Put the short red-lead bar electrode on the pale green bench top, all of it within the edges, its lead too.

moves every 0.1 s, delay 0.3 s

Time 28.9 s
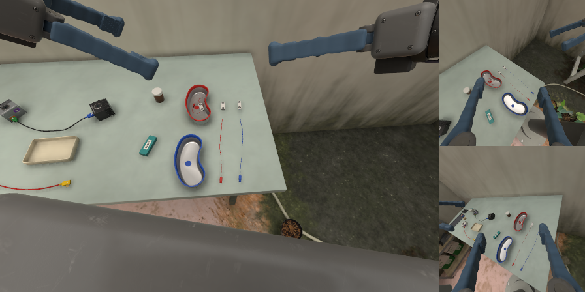C560 R534550326439553559578526557124e633572274 L464548324559568545558504419124e361557287

hold
L502504507499497500500
L505510519498492500486
L509518532498487500500
L513524542498483501485
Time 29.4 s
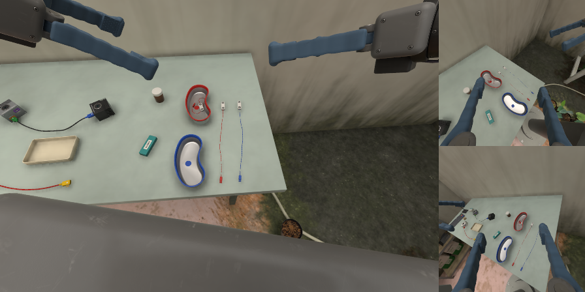C560 R534550326439553559578526557124e633572274 L464548324558568545558504419124e361557287

L515529548497481501500
L515531551497480501484
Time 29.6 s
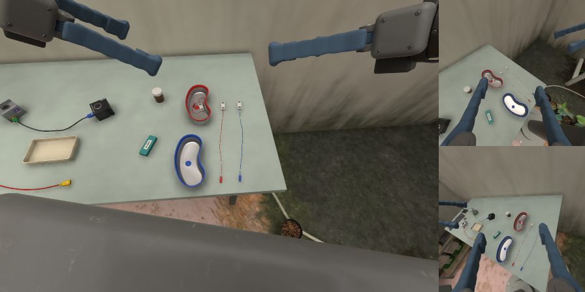C560 R534550326439553559578526557124e633572275 L465550328556568547562503422110e362557289

L515534551497479501500
L515536549497478501484
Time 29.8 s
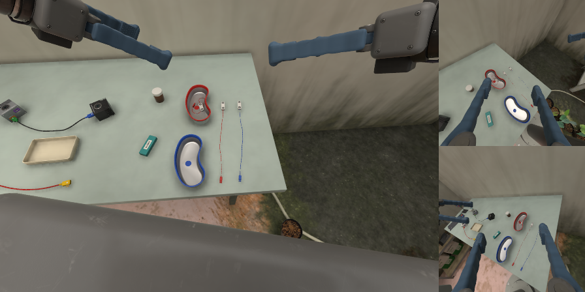C560 R534550326439553559578526557124e633572275 L467555335551569551570502428095e365558293

L515540546497478501500
L515543544497477501484e529503527
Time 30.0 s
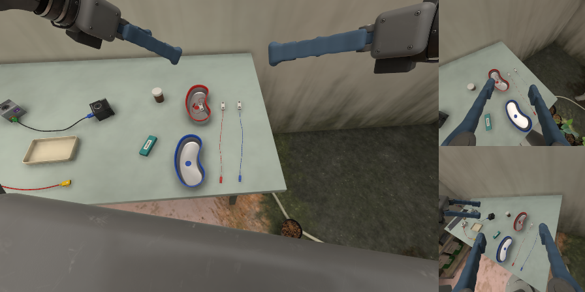C560 R534550326439553559578526557124e633572275 L469560344544571555578500437080e370559299

L515546540497477501500e527494524
L514548537497477501484e526487523
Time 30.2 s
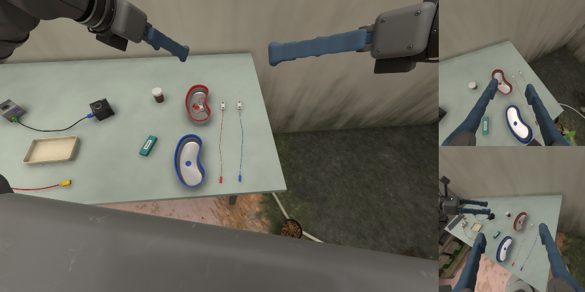C560 R534550326439553559578526557124e633572275 L472567353536573558585499448065e375560305

L513552531497477501500e527483523
L513555525497477501489e528475523
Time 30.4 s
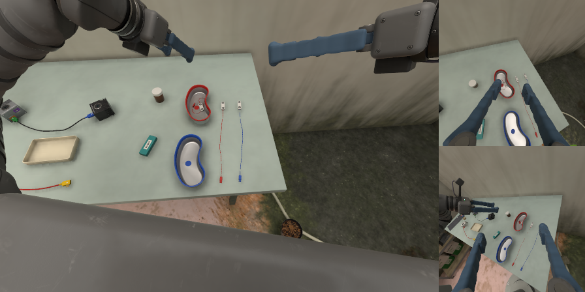C560 R534550326439553559578526557124e633572275 L475574360528574561591499460049e380562310

L512558518497478500500e531470522
L509560511497478500500e534470522
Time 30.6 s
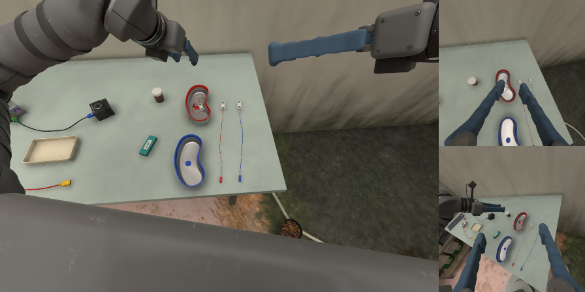C560 R534550326439553559578526557124e633572275 L477583367519576562596499472034e385559314

L506562503497479500500e537476520
L505562496497480501500e539484519
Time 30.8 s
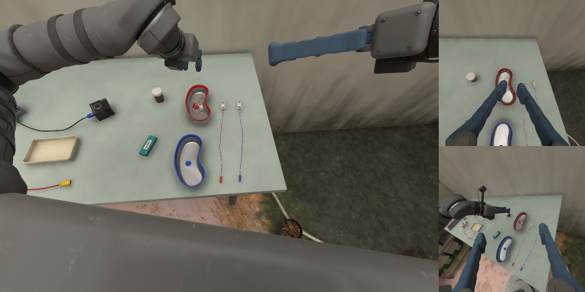C560 R534550326439553559578526557124e633572275 L480592371510577563599499486024e390556318

L503560495497482501500e539494517
L500559497497483501500e536504514
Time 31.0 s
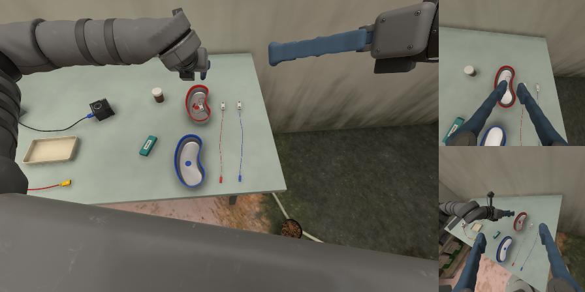C560 R534550326439553559578526557124e633572275 L481603373502578562600498499024e396551322

L499552500498487500500e528510510
L499543502498492500500e519512506
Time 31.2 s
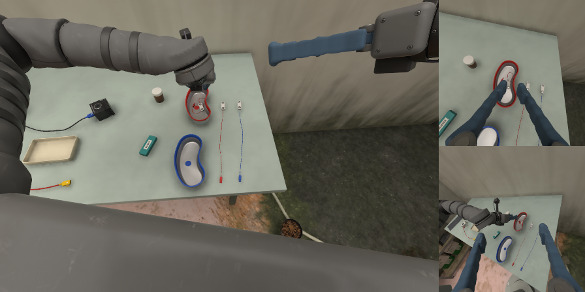C560 R534550326439553559578526557124e633572275 L482614372494579561599499511024e402547326

L499529503499496500500e510509503
hold
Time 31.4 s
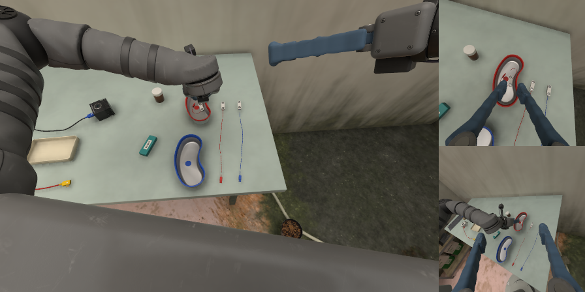C560 R534550326439553559578526557124e633572275 L482624372488580558598500521024e409548328

hold
hold
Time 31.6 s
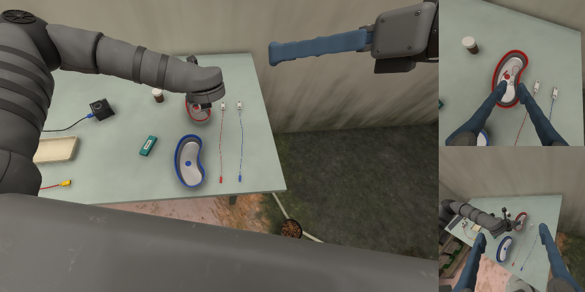C560 R534550326439553559578526557124e633572275 L482631372485581557597500525024e413550330

L499501501500500500484
L498505508e502498501
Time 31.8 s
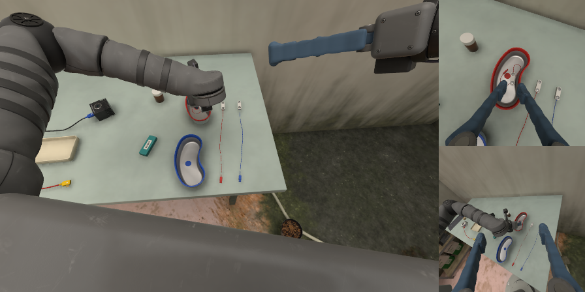C560 R534550326439553559578526557124e633572274 L482634372484581557597500526024e414551330

L497511516500499500476e505496502
L496516522500498500500e508496502
L495520524e509499503
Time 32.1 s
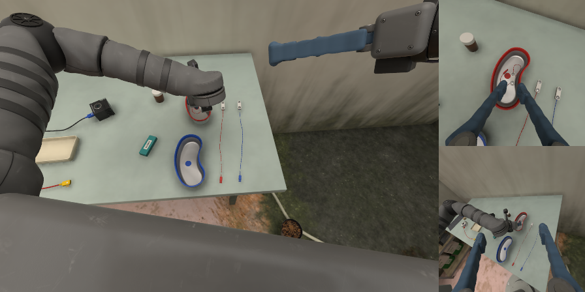C560 R534550326439553559578526557124e633572274 L482634372484581557597500526024e414551330

L495521520e507505502
L496521516500499499500e504510501
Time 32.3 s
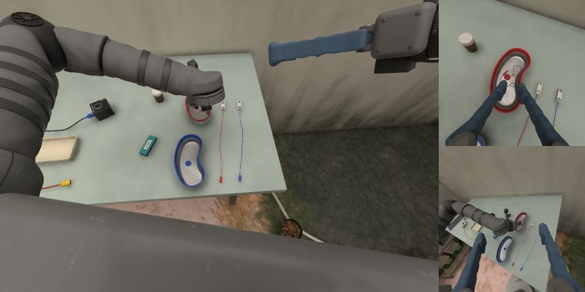C560 R534550326439553559578526557124e633572275 L481635375484581557596500527024e415550330

L498518511
L498515507
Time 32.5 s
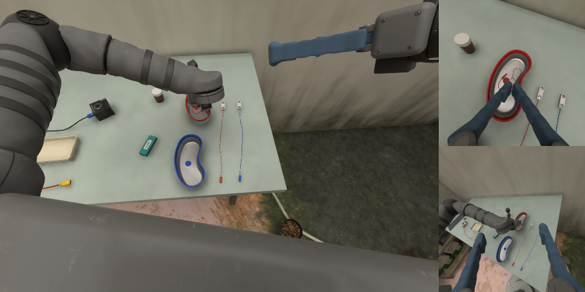C560 R534550326439553559578526557124e633572274 L481639379483581556596500528000e417550331

L499509504
hold
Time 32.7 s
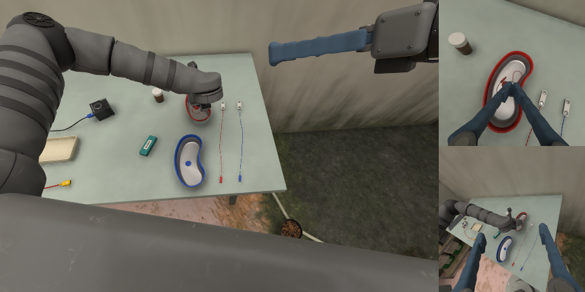C560 R534550326439553559578526557124e633572274 L480642382483581556596500528000e418552331

hold
hold
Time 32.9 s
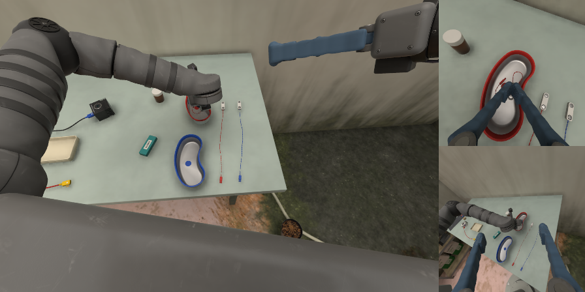C560 R534550326439553559578526557124e633572274 L479645384483581556596500529000e418553331

hold
hold
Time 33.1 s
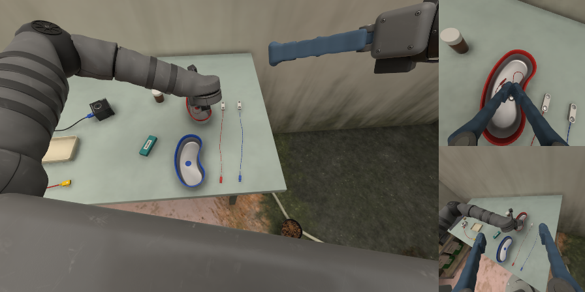C560 R534550326439553559578526557124e633572274 L479646384483581556596500529000e418554331

L500501500
L499501499
L497502498
L496502497
L495502496
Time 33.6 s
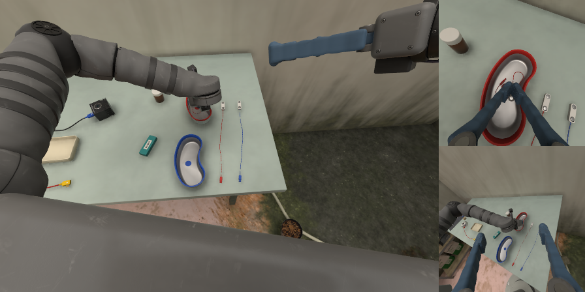C560 R534550326439553559578526557124e633572274 L479646384484581556596500529000e418554331

L495502496
L495502496
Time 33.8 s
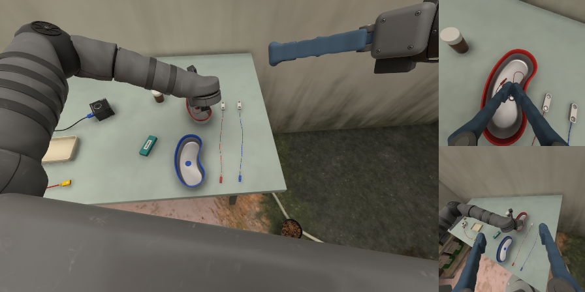C560 R534550326439553559578526557124e633572274 L479647384484581556596500529000e418554331

L495501497
L496501498
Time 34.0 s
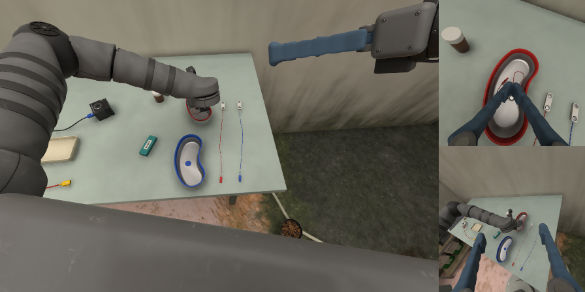C560 R534550326439553559578526557124e633572274 L478647383484581556596499529000e417555331

hold
L499501499
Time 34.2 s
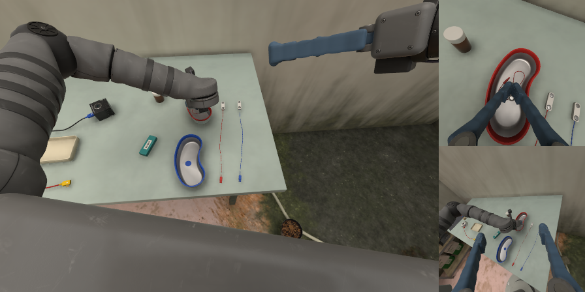C560 R534550326439553559578526557124e633572274 L477647382484581556596499529000e416555330

hold
hold
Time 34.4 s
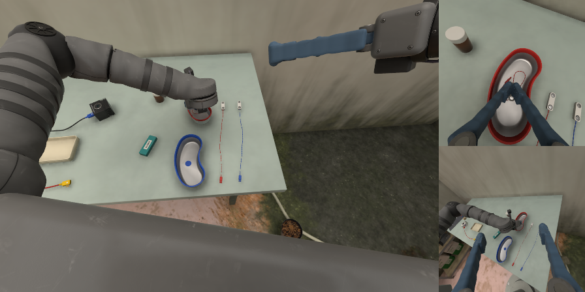C560 R534550326439553559578526557124e633572275 L476647382484581556596499529000e415554330

hold
hold
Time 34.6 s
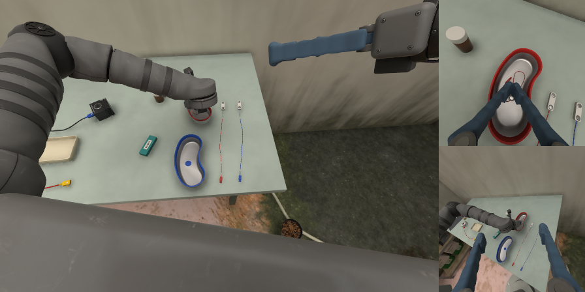C560 R534550326439553559578526557124e633572274 L476647382484581556596499529000e415554330

L500498500
L500496500500500500521
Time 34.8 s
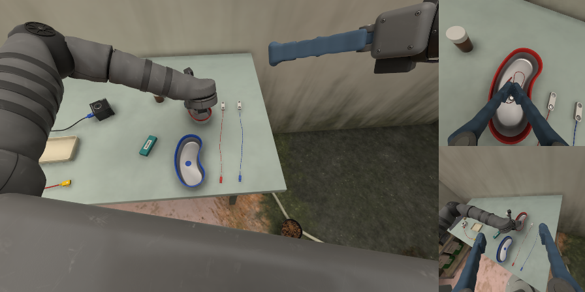C560 R534550326439553559578526557124e633572274 L476647382484581556596500529000e415554330

L500495502502500501500
L501495503505501502500e507494502
L502498503507501503500e515488505
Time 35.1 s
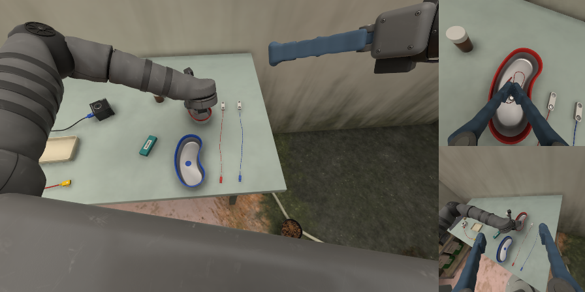C560 R534550326439553559578526557124e633572274 L476647382484581556596500529000e415554330

L501500503507500503500e520482506
L500502503506500502500e519484505
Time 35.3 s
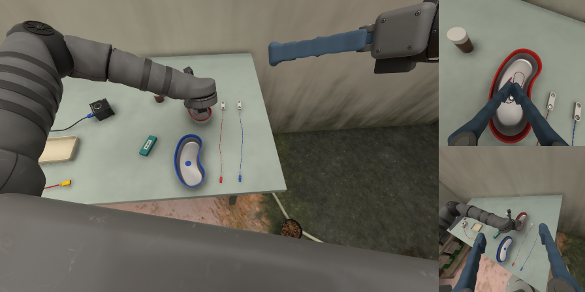C560 R534550326439553559578526557124e633572274 L476646382483581557596500529000e415554330

L499505502e515489503
L499506501e510495502
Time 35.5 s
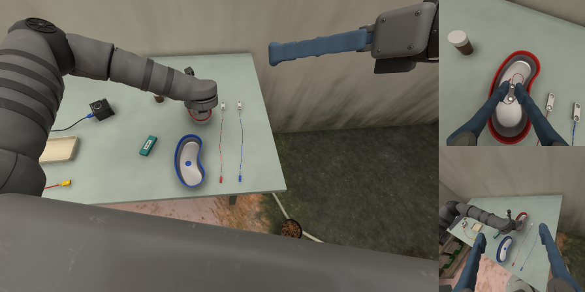C560 R534550326439553559578526557124e633572274 L477646382483578560596500528021e417552331

L499507500
L500505500
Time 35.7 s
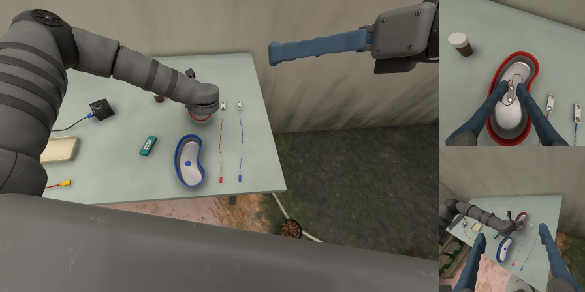C560 R534550326439553559578526557124e633572275 L477646383481575563596500528021e421549332

hold
hold
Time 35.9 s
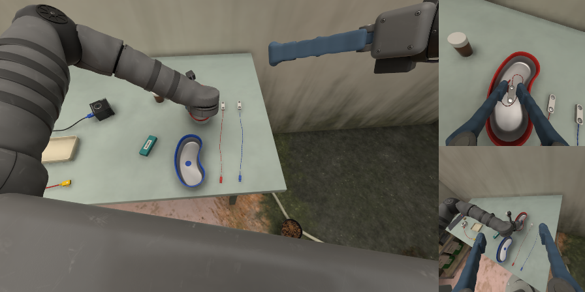C560 R534550326439553559578526557124e633572275 L476647383481574564596500528021e423548332

L500502500500500500497
hold
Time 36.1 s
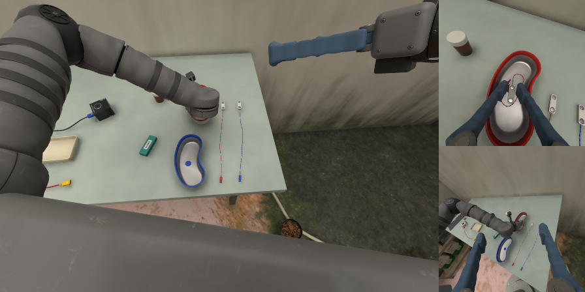C560 R534550326439553559578526557124e633572275 L476648383481574564596500528021e423548332

L500501500500500500491
hold
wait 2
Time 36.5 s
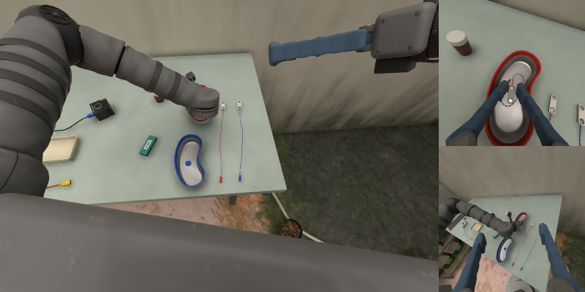C560 R534550326439553559578526557124e633572275 L476648383481574564596500528021e423548332

hold
hold
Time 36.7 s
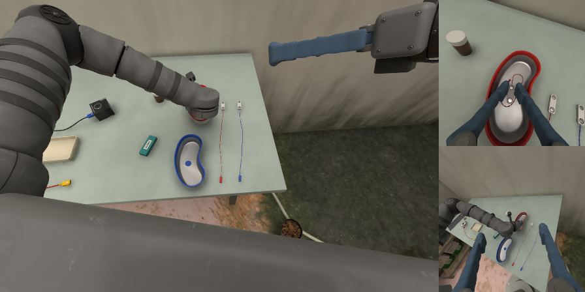C560 R534550326439553559578526557124e633572274 L477648383481574564596500528014e423548332

L500491499
L500479499
L500462500
L500451500
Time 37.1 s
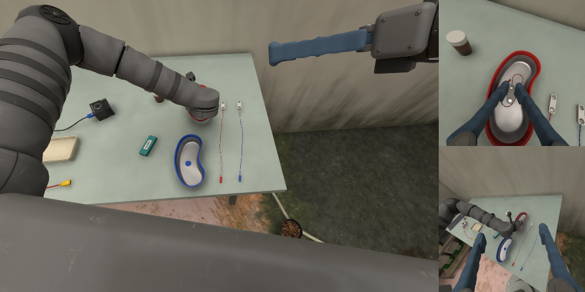C560 R534550326439553559578526557124e633572274 L477648383481574564596500528014e423548332

L500442501e491458494
L500437500
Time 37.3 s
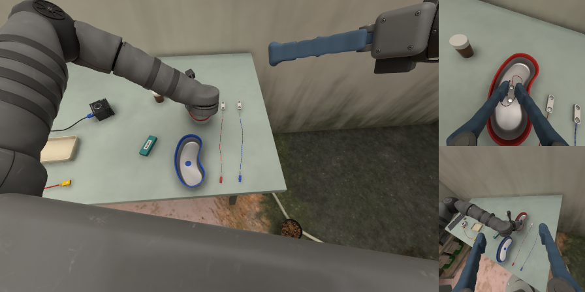C560 R534550326439553559578526557124e633572274 L477644383481574564596500528014e423546332

L500435500
L499435500
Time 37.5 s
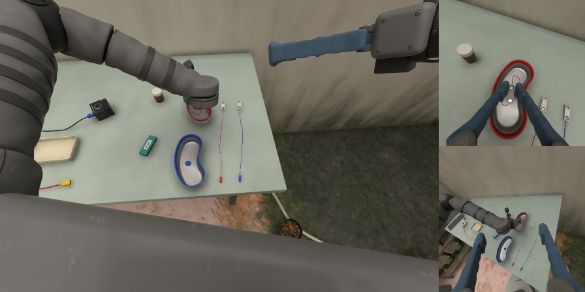C560 R534550326439553559578526557124e633572274 L476635383482574564596500528014e421541331

L500435500
L500435500
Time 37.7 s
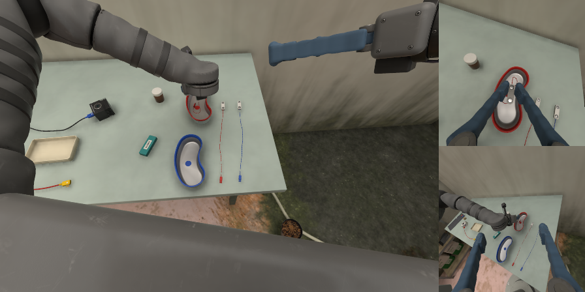C560 R534550326439553559578526557124e633572274 L477624383482574564596500528014e419533330

L500436500e494461484
L500439500
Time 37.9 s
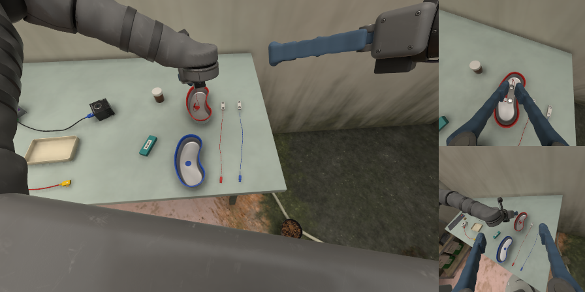C560 R534550326439553559578526557124e633572274 L476612383482574564596500528014e416526328

L501446500
L500457500
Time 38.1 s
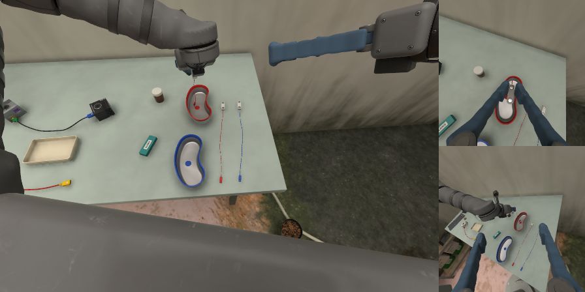C560 R534550326439553559578526557124e633572274 L476601383482574564596500528014e414520326

L499473500
hold
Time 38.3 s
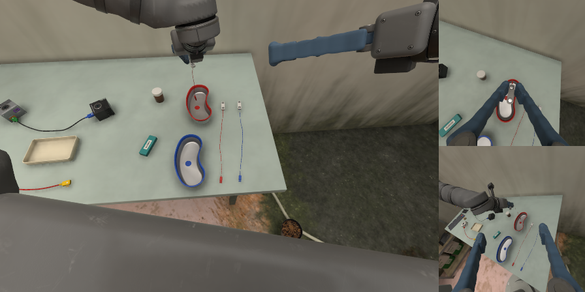C560 R534550326439553559578526557124e633572274 L477590383482574564596500528014e413513323

hold
hold
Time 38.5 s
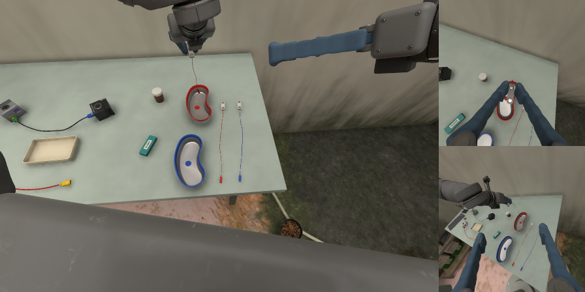C560 R534550326439553559578526557124e633572274 L477583383482574564596500528014e412509320

hold
hold
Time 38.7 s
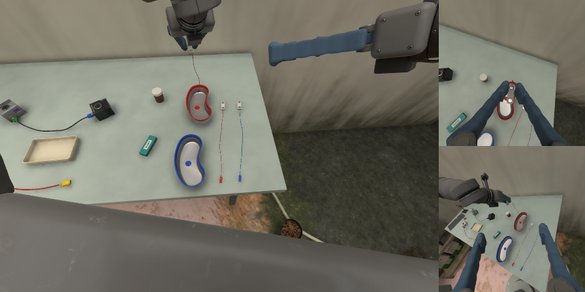C560 R534550326439553559578526557124e633572275 L476581383481574564596500528014e412507319

hold
hold
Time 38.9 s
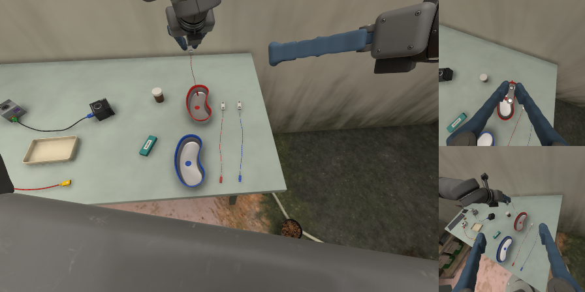C560 R534550326439553559578526557124e633572274 L476581383481574564596500528014e412507319

hold
hold
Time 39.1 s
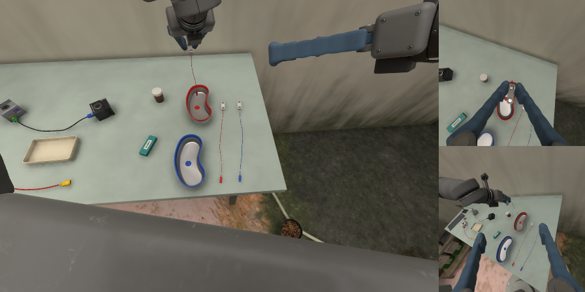C560 R534550326439553559578526557124e633572274 L476581383481574564596500528014e412507319

hold
hold
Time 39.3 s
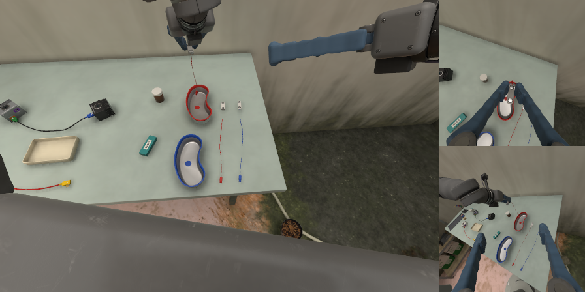C560 R534550326439553559578526557124e633572274 L476581383481574564596500528014e412507319

hold
hold
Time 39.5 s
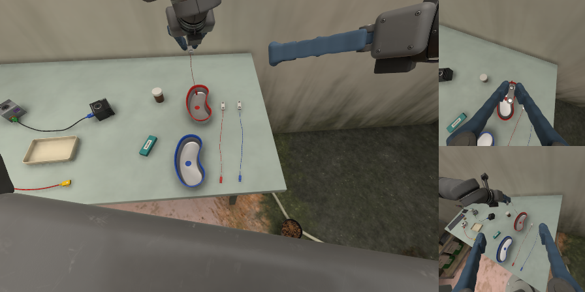C560 R534550326439553559578526557124e633572274 L476581383481574564596500528014e412507319

hold
hold
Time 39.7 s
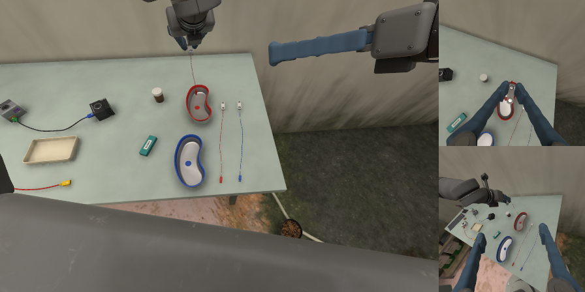C560 R534550326439553559578526557124e633572274 L476581383481574564596500528014e412507319

hold
hold
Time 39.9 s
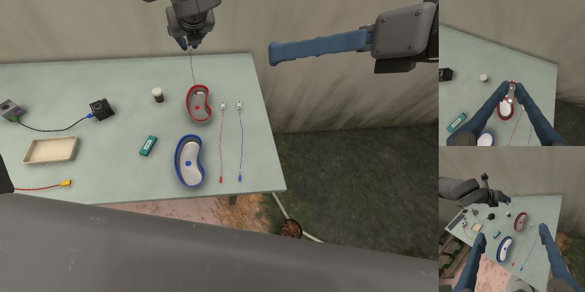C560 R534550326439553559578526557124e633572274 L476581383481574564596500528014e412507319

hold
hold
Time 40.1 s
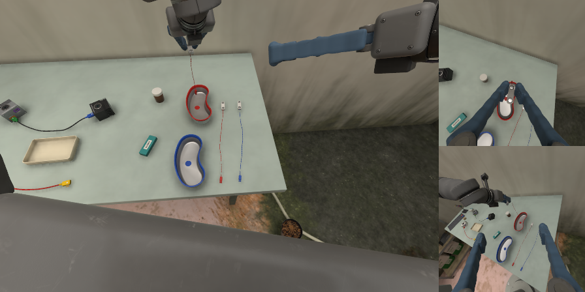C560 R534550326439553559578526557124e633572274 L476581383481574564596500528014e412507319

hold
hold
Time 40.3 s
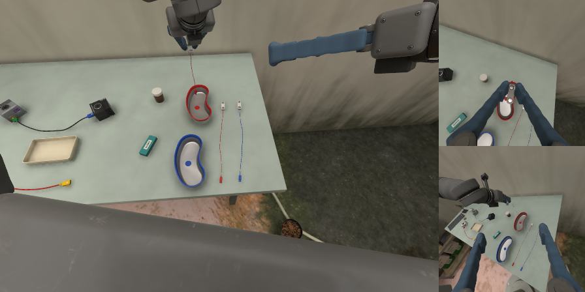C560 R534550326439553559578526557124e633572274 L476581383481574564596500528014e412507319

hold
hold
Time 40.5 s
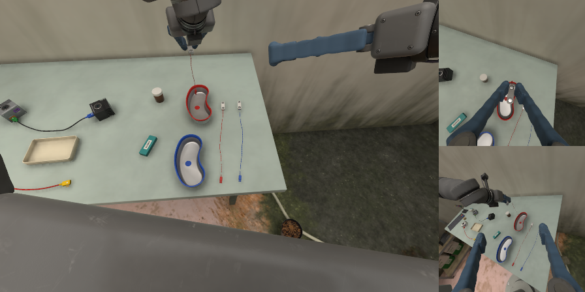C560 R534550326439553559578526557124e633572274 L476581383481574564596500528014e412507319

hold
hold
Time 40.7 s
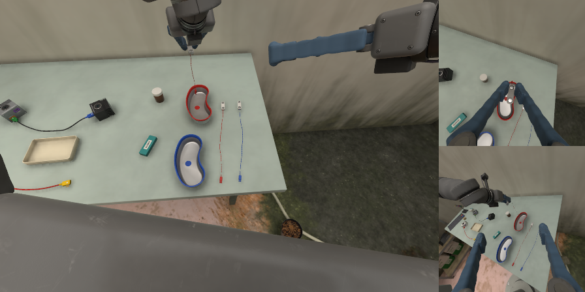C560 R534550326439553559578526557124e633572274 L476581383481574564596500528014e412507319

hold
hold
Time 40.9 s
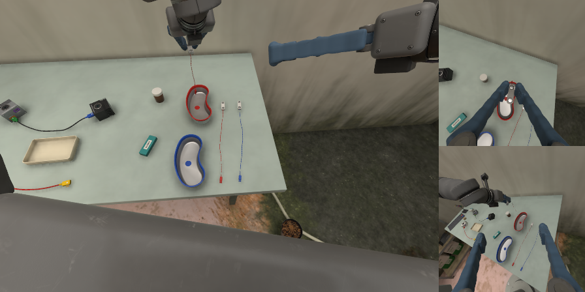C560 R534550326439553559578526557124e633572274 L476581383481574564596500528014e412507319

hold
L490501498500504501500
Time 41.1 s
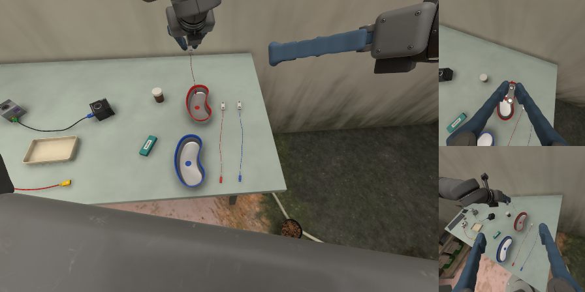C560 R534550326439553559578526557124e633572274 L476581383481574564596500528014e412507319

L480502494500509501500
L468503491500512500500
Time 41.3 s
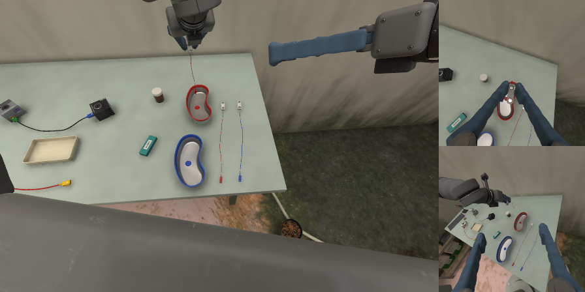C560 R534550326439553559578526557124e633572274 L476581383481574564596500528014e412507319

L460503488500514500500
L452505485500515500500
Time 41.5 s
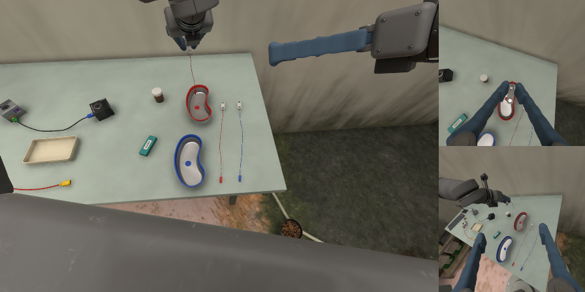C560 R534550326439553559578526557124e633572274 L475581383482574565597501526014e411507319

L445506482500516500500
L441511480500517499500e423533444
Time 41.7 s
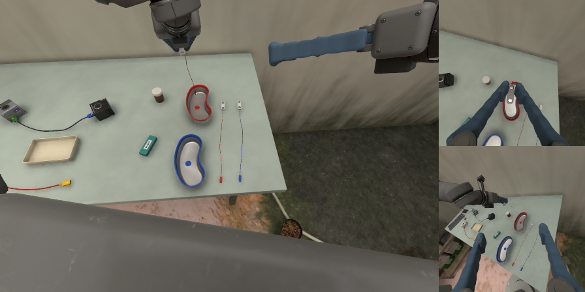C560 R534550326439553559578526557124e633572274 L469582381487574566598501518014e403508316

L441517479500518500500e426543437
L448526478500518500500e435555437
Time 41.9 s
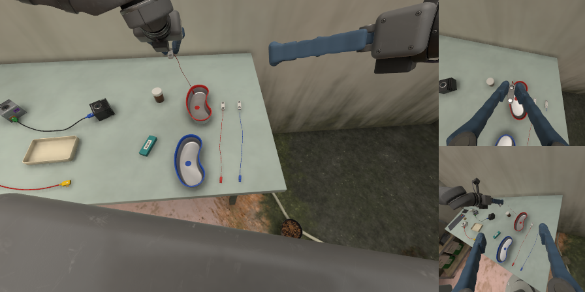C560 R534550326439553559578526557124e633572274 L460583378493574567600501509014e392511311

L456533479500518500500e447563439
L463540480500517500500e459560442
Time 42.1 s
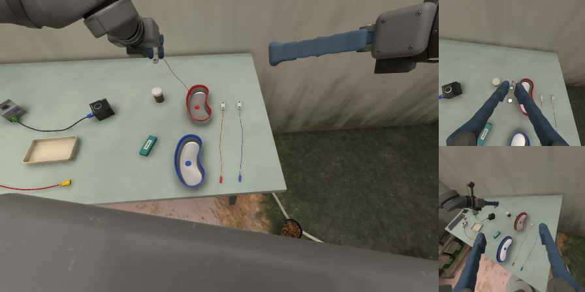C560 R534550326439553559578526557124e634572274 L450585375501574567600500498014e378517301

L468543481500517500500e470552445
L471545482500517500500
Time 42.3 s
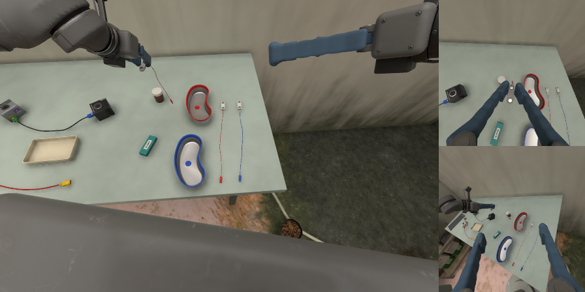C560 R534550326439553559578526557124e634572274 L441589371508574567599500487014e366525290

L472546482500517500500
L472546482500516500500
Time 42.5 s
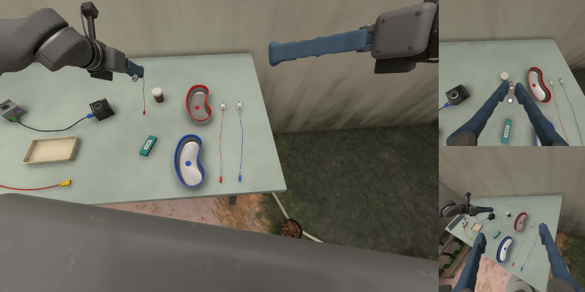C560 R534550326439553559578526557124e634572274 L435596368515574565597500477014e358537280

L472546482500516499500
L472546482500515499500
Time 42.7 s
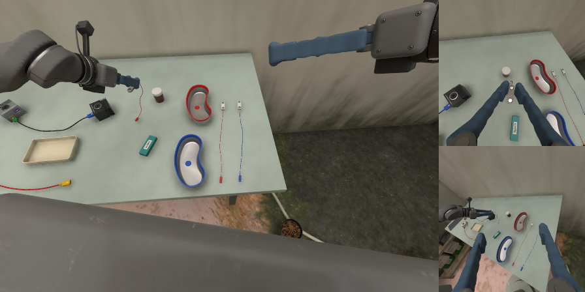C560 R534550326439553559578526557124e634572274 L430604364522574563594501467014e354544271

L472547482500513500500
L473546482500509500500
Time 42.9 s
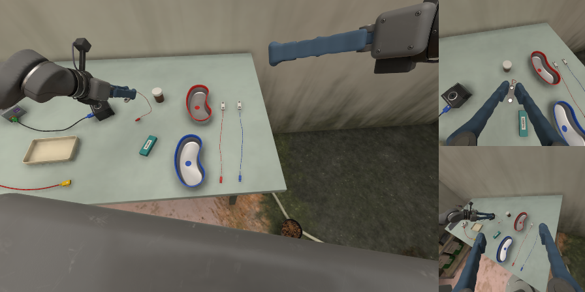C560 R534550326439553559578526557124e633572274 L425612361528574561591501458014e351549263

L473546482e498499484
L473544483e499497489
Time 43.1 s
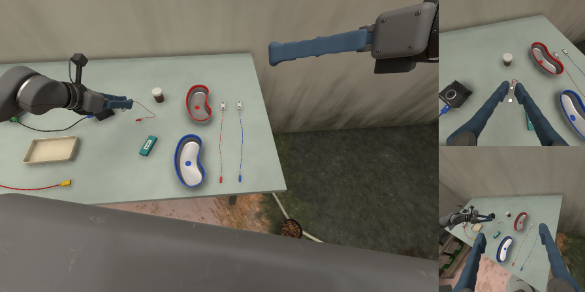C560 R534550326439553559578526557124e633572274 L420621358534574558586500450014e350552256

L474542484e499495495
L479537488
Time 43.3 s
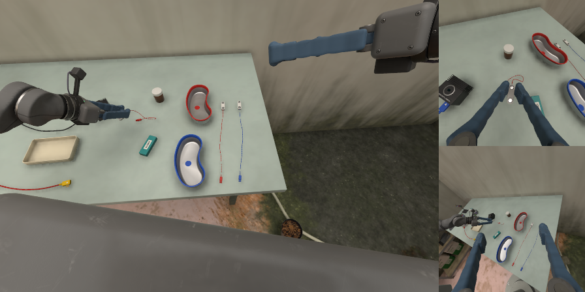C560 R534550326439553559578526557124e633572274 L416629355537574556584500445014e350553252

L484533490
L490525494
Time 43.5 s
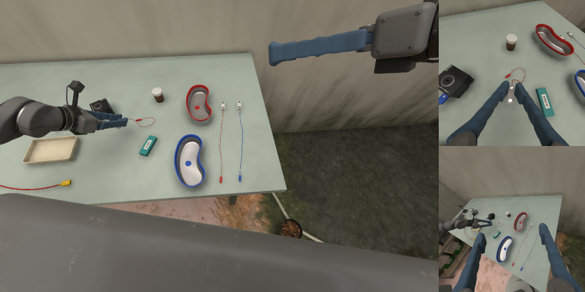C560 R534550326439553559578526557124e633572274 L411636352537574556583500445014e349553250

L493519495
L496511498
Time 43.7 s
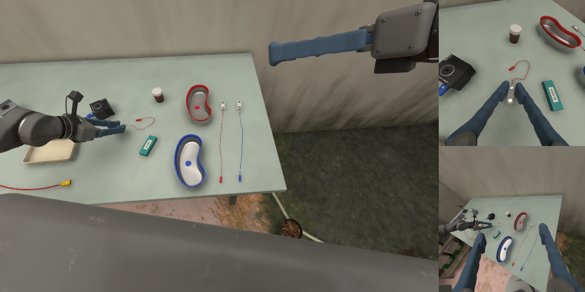C560 R534550326439553559578526557124e633572274 L407643350537574556583500445014e349552250

hold
hold
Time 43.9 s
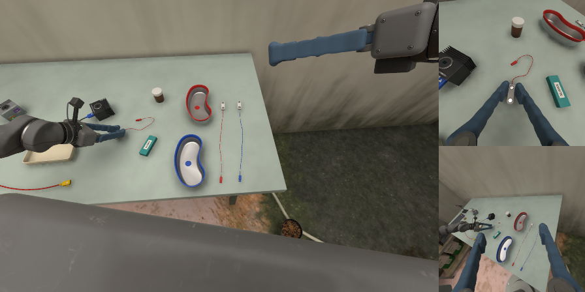C560 R534550326439553559578526557124e633572274 L406647349537574556583500445014e350552251

hold
L500501499500500500523
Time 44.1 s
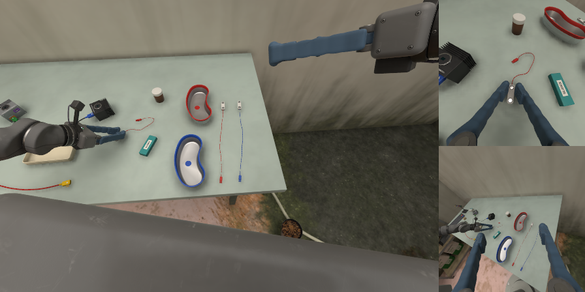C560 R534550326439553559578526557124e633572274 L405649349537574556583500445014e350552251

hold
hold
hold
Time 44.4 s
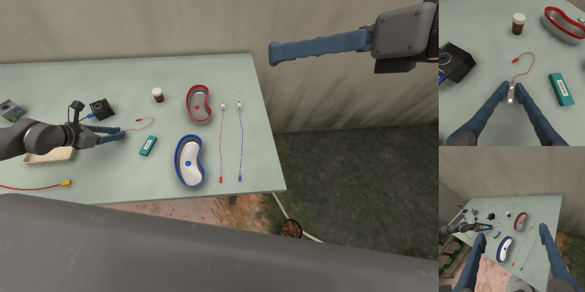C560 R534550326439553559578526557124e633572274 L405649349537574556583500445014e350552252

hold
L501501500
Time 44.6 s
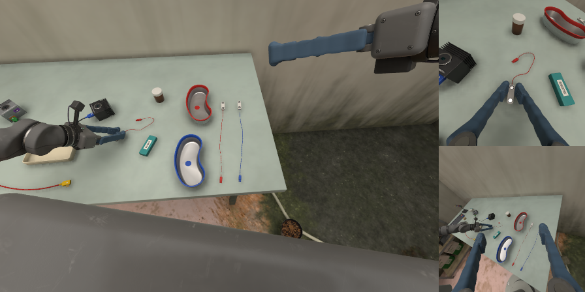C560 R534550326439553559578526557124e633572274 L405649349537574556583500445014e350552251

L501499500500500500506
L500492498
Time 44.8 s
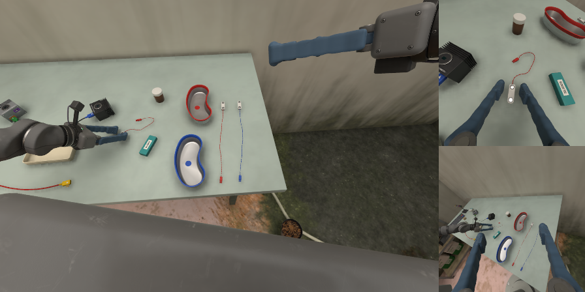C560 R534550326439553559578526557124e634572275 L405649348537574556583500445036e350552251

L498483495500500500506
L494471491
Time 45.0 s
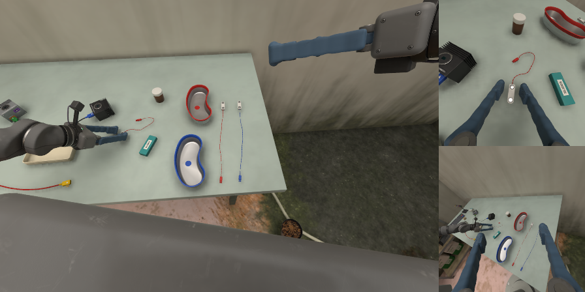C560 R534550326439553559578526557124e633572275 L405649349537574556583500445040e350552251

L491462487500500500506
L488456482
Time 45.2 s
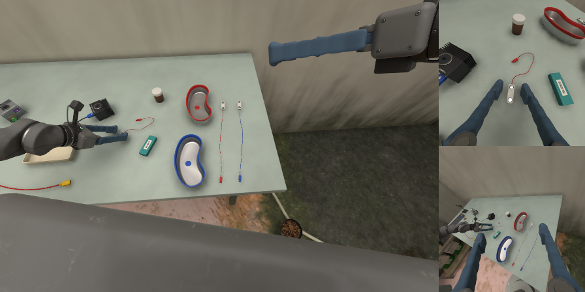C560 R534550326439553559578526557124e633572274 L405647348537574556583500445047e349552251

L487455480500501500506
L488461481
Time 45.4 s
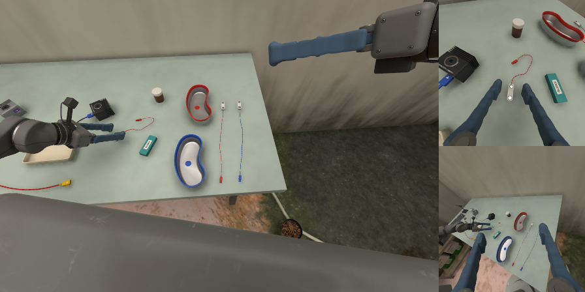C560 R534550326439553559578526557124e634572274 L404642346537574556583501445053e349552246

L490469484
L494481490
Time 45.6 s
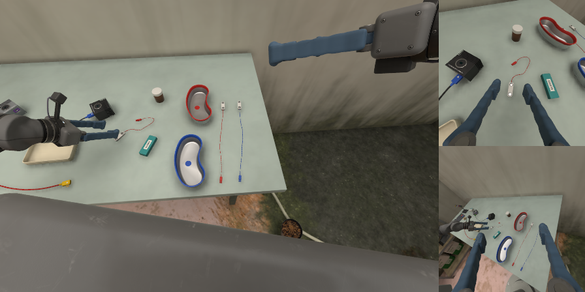C560 R534550326439553559578526557124e633572274 L401634343537574556584501445059e349551239

hold
hold
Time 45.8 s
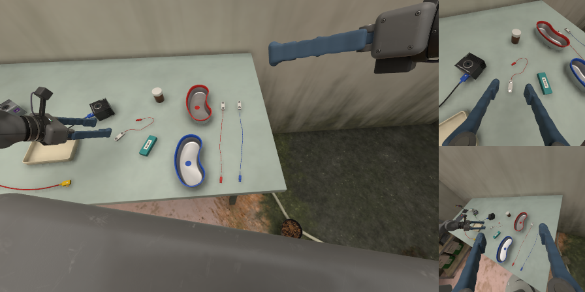C560 R534550326439553559578526557124e633572274 L399628340537574556583501445060e350549231

hold
hold
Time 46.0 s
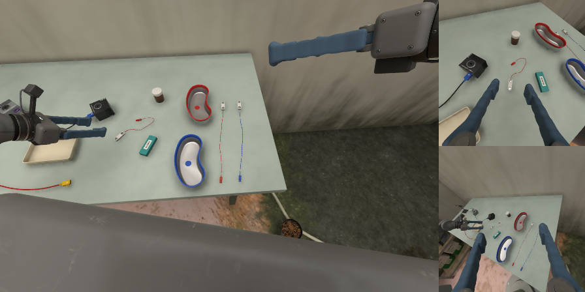C560 R534550326439553559578526557124e633572275 L398624338537574556583501444060e350548227

hold
hold
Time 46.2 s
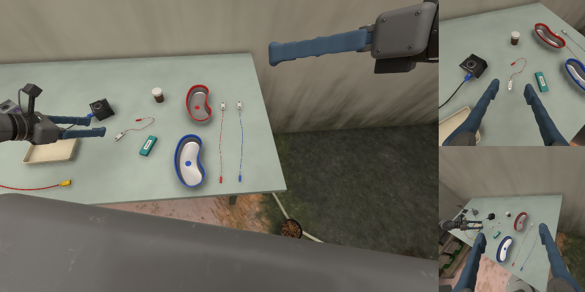C560 R534550326439553559578526557124e633572274 L398624338537574556583501444060e350548226

hold
hold
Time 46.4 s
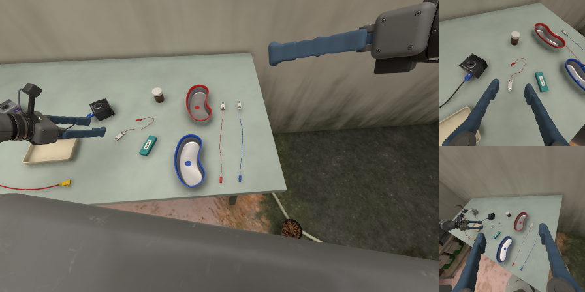C560 R534550326439553559578526557124e633572274 L398624338537574556583501444060e350548226

hold
hold
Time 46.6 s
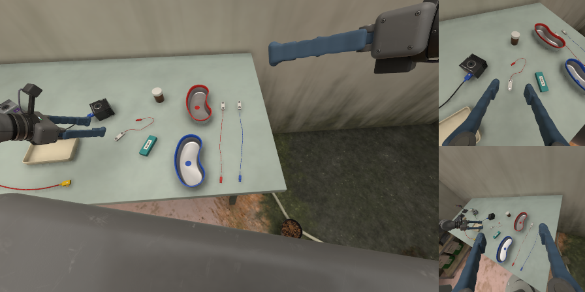C560 R534550326439553559578526557124e633572274 L398624338537574556583501444060e350548226

hold
hold
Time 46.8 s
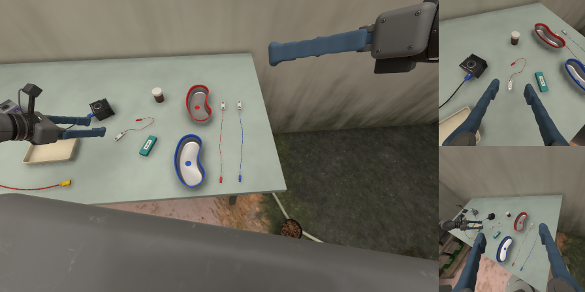C560 R534550326439553559578526557124e633572274 L398624338537574556583501444060e350548226

done
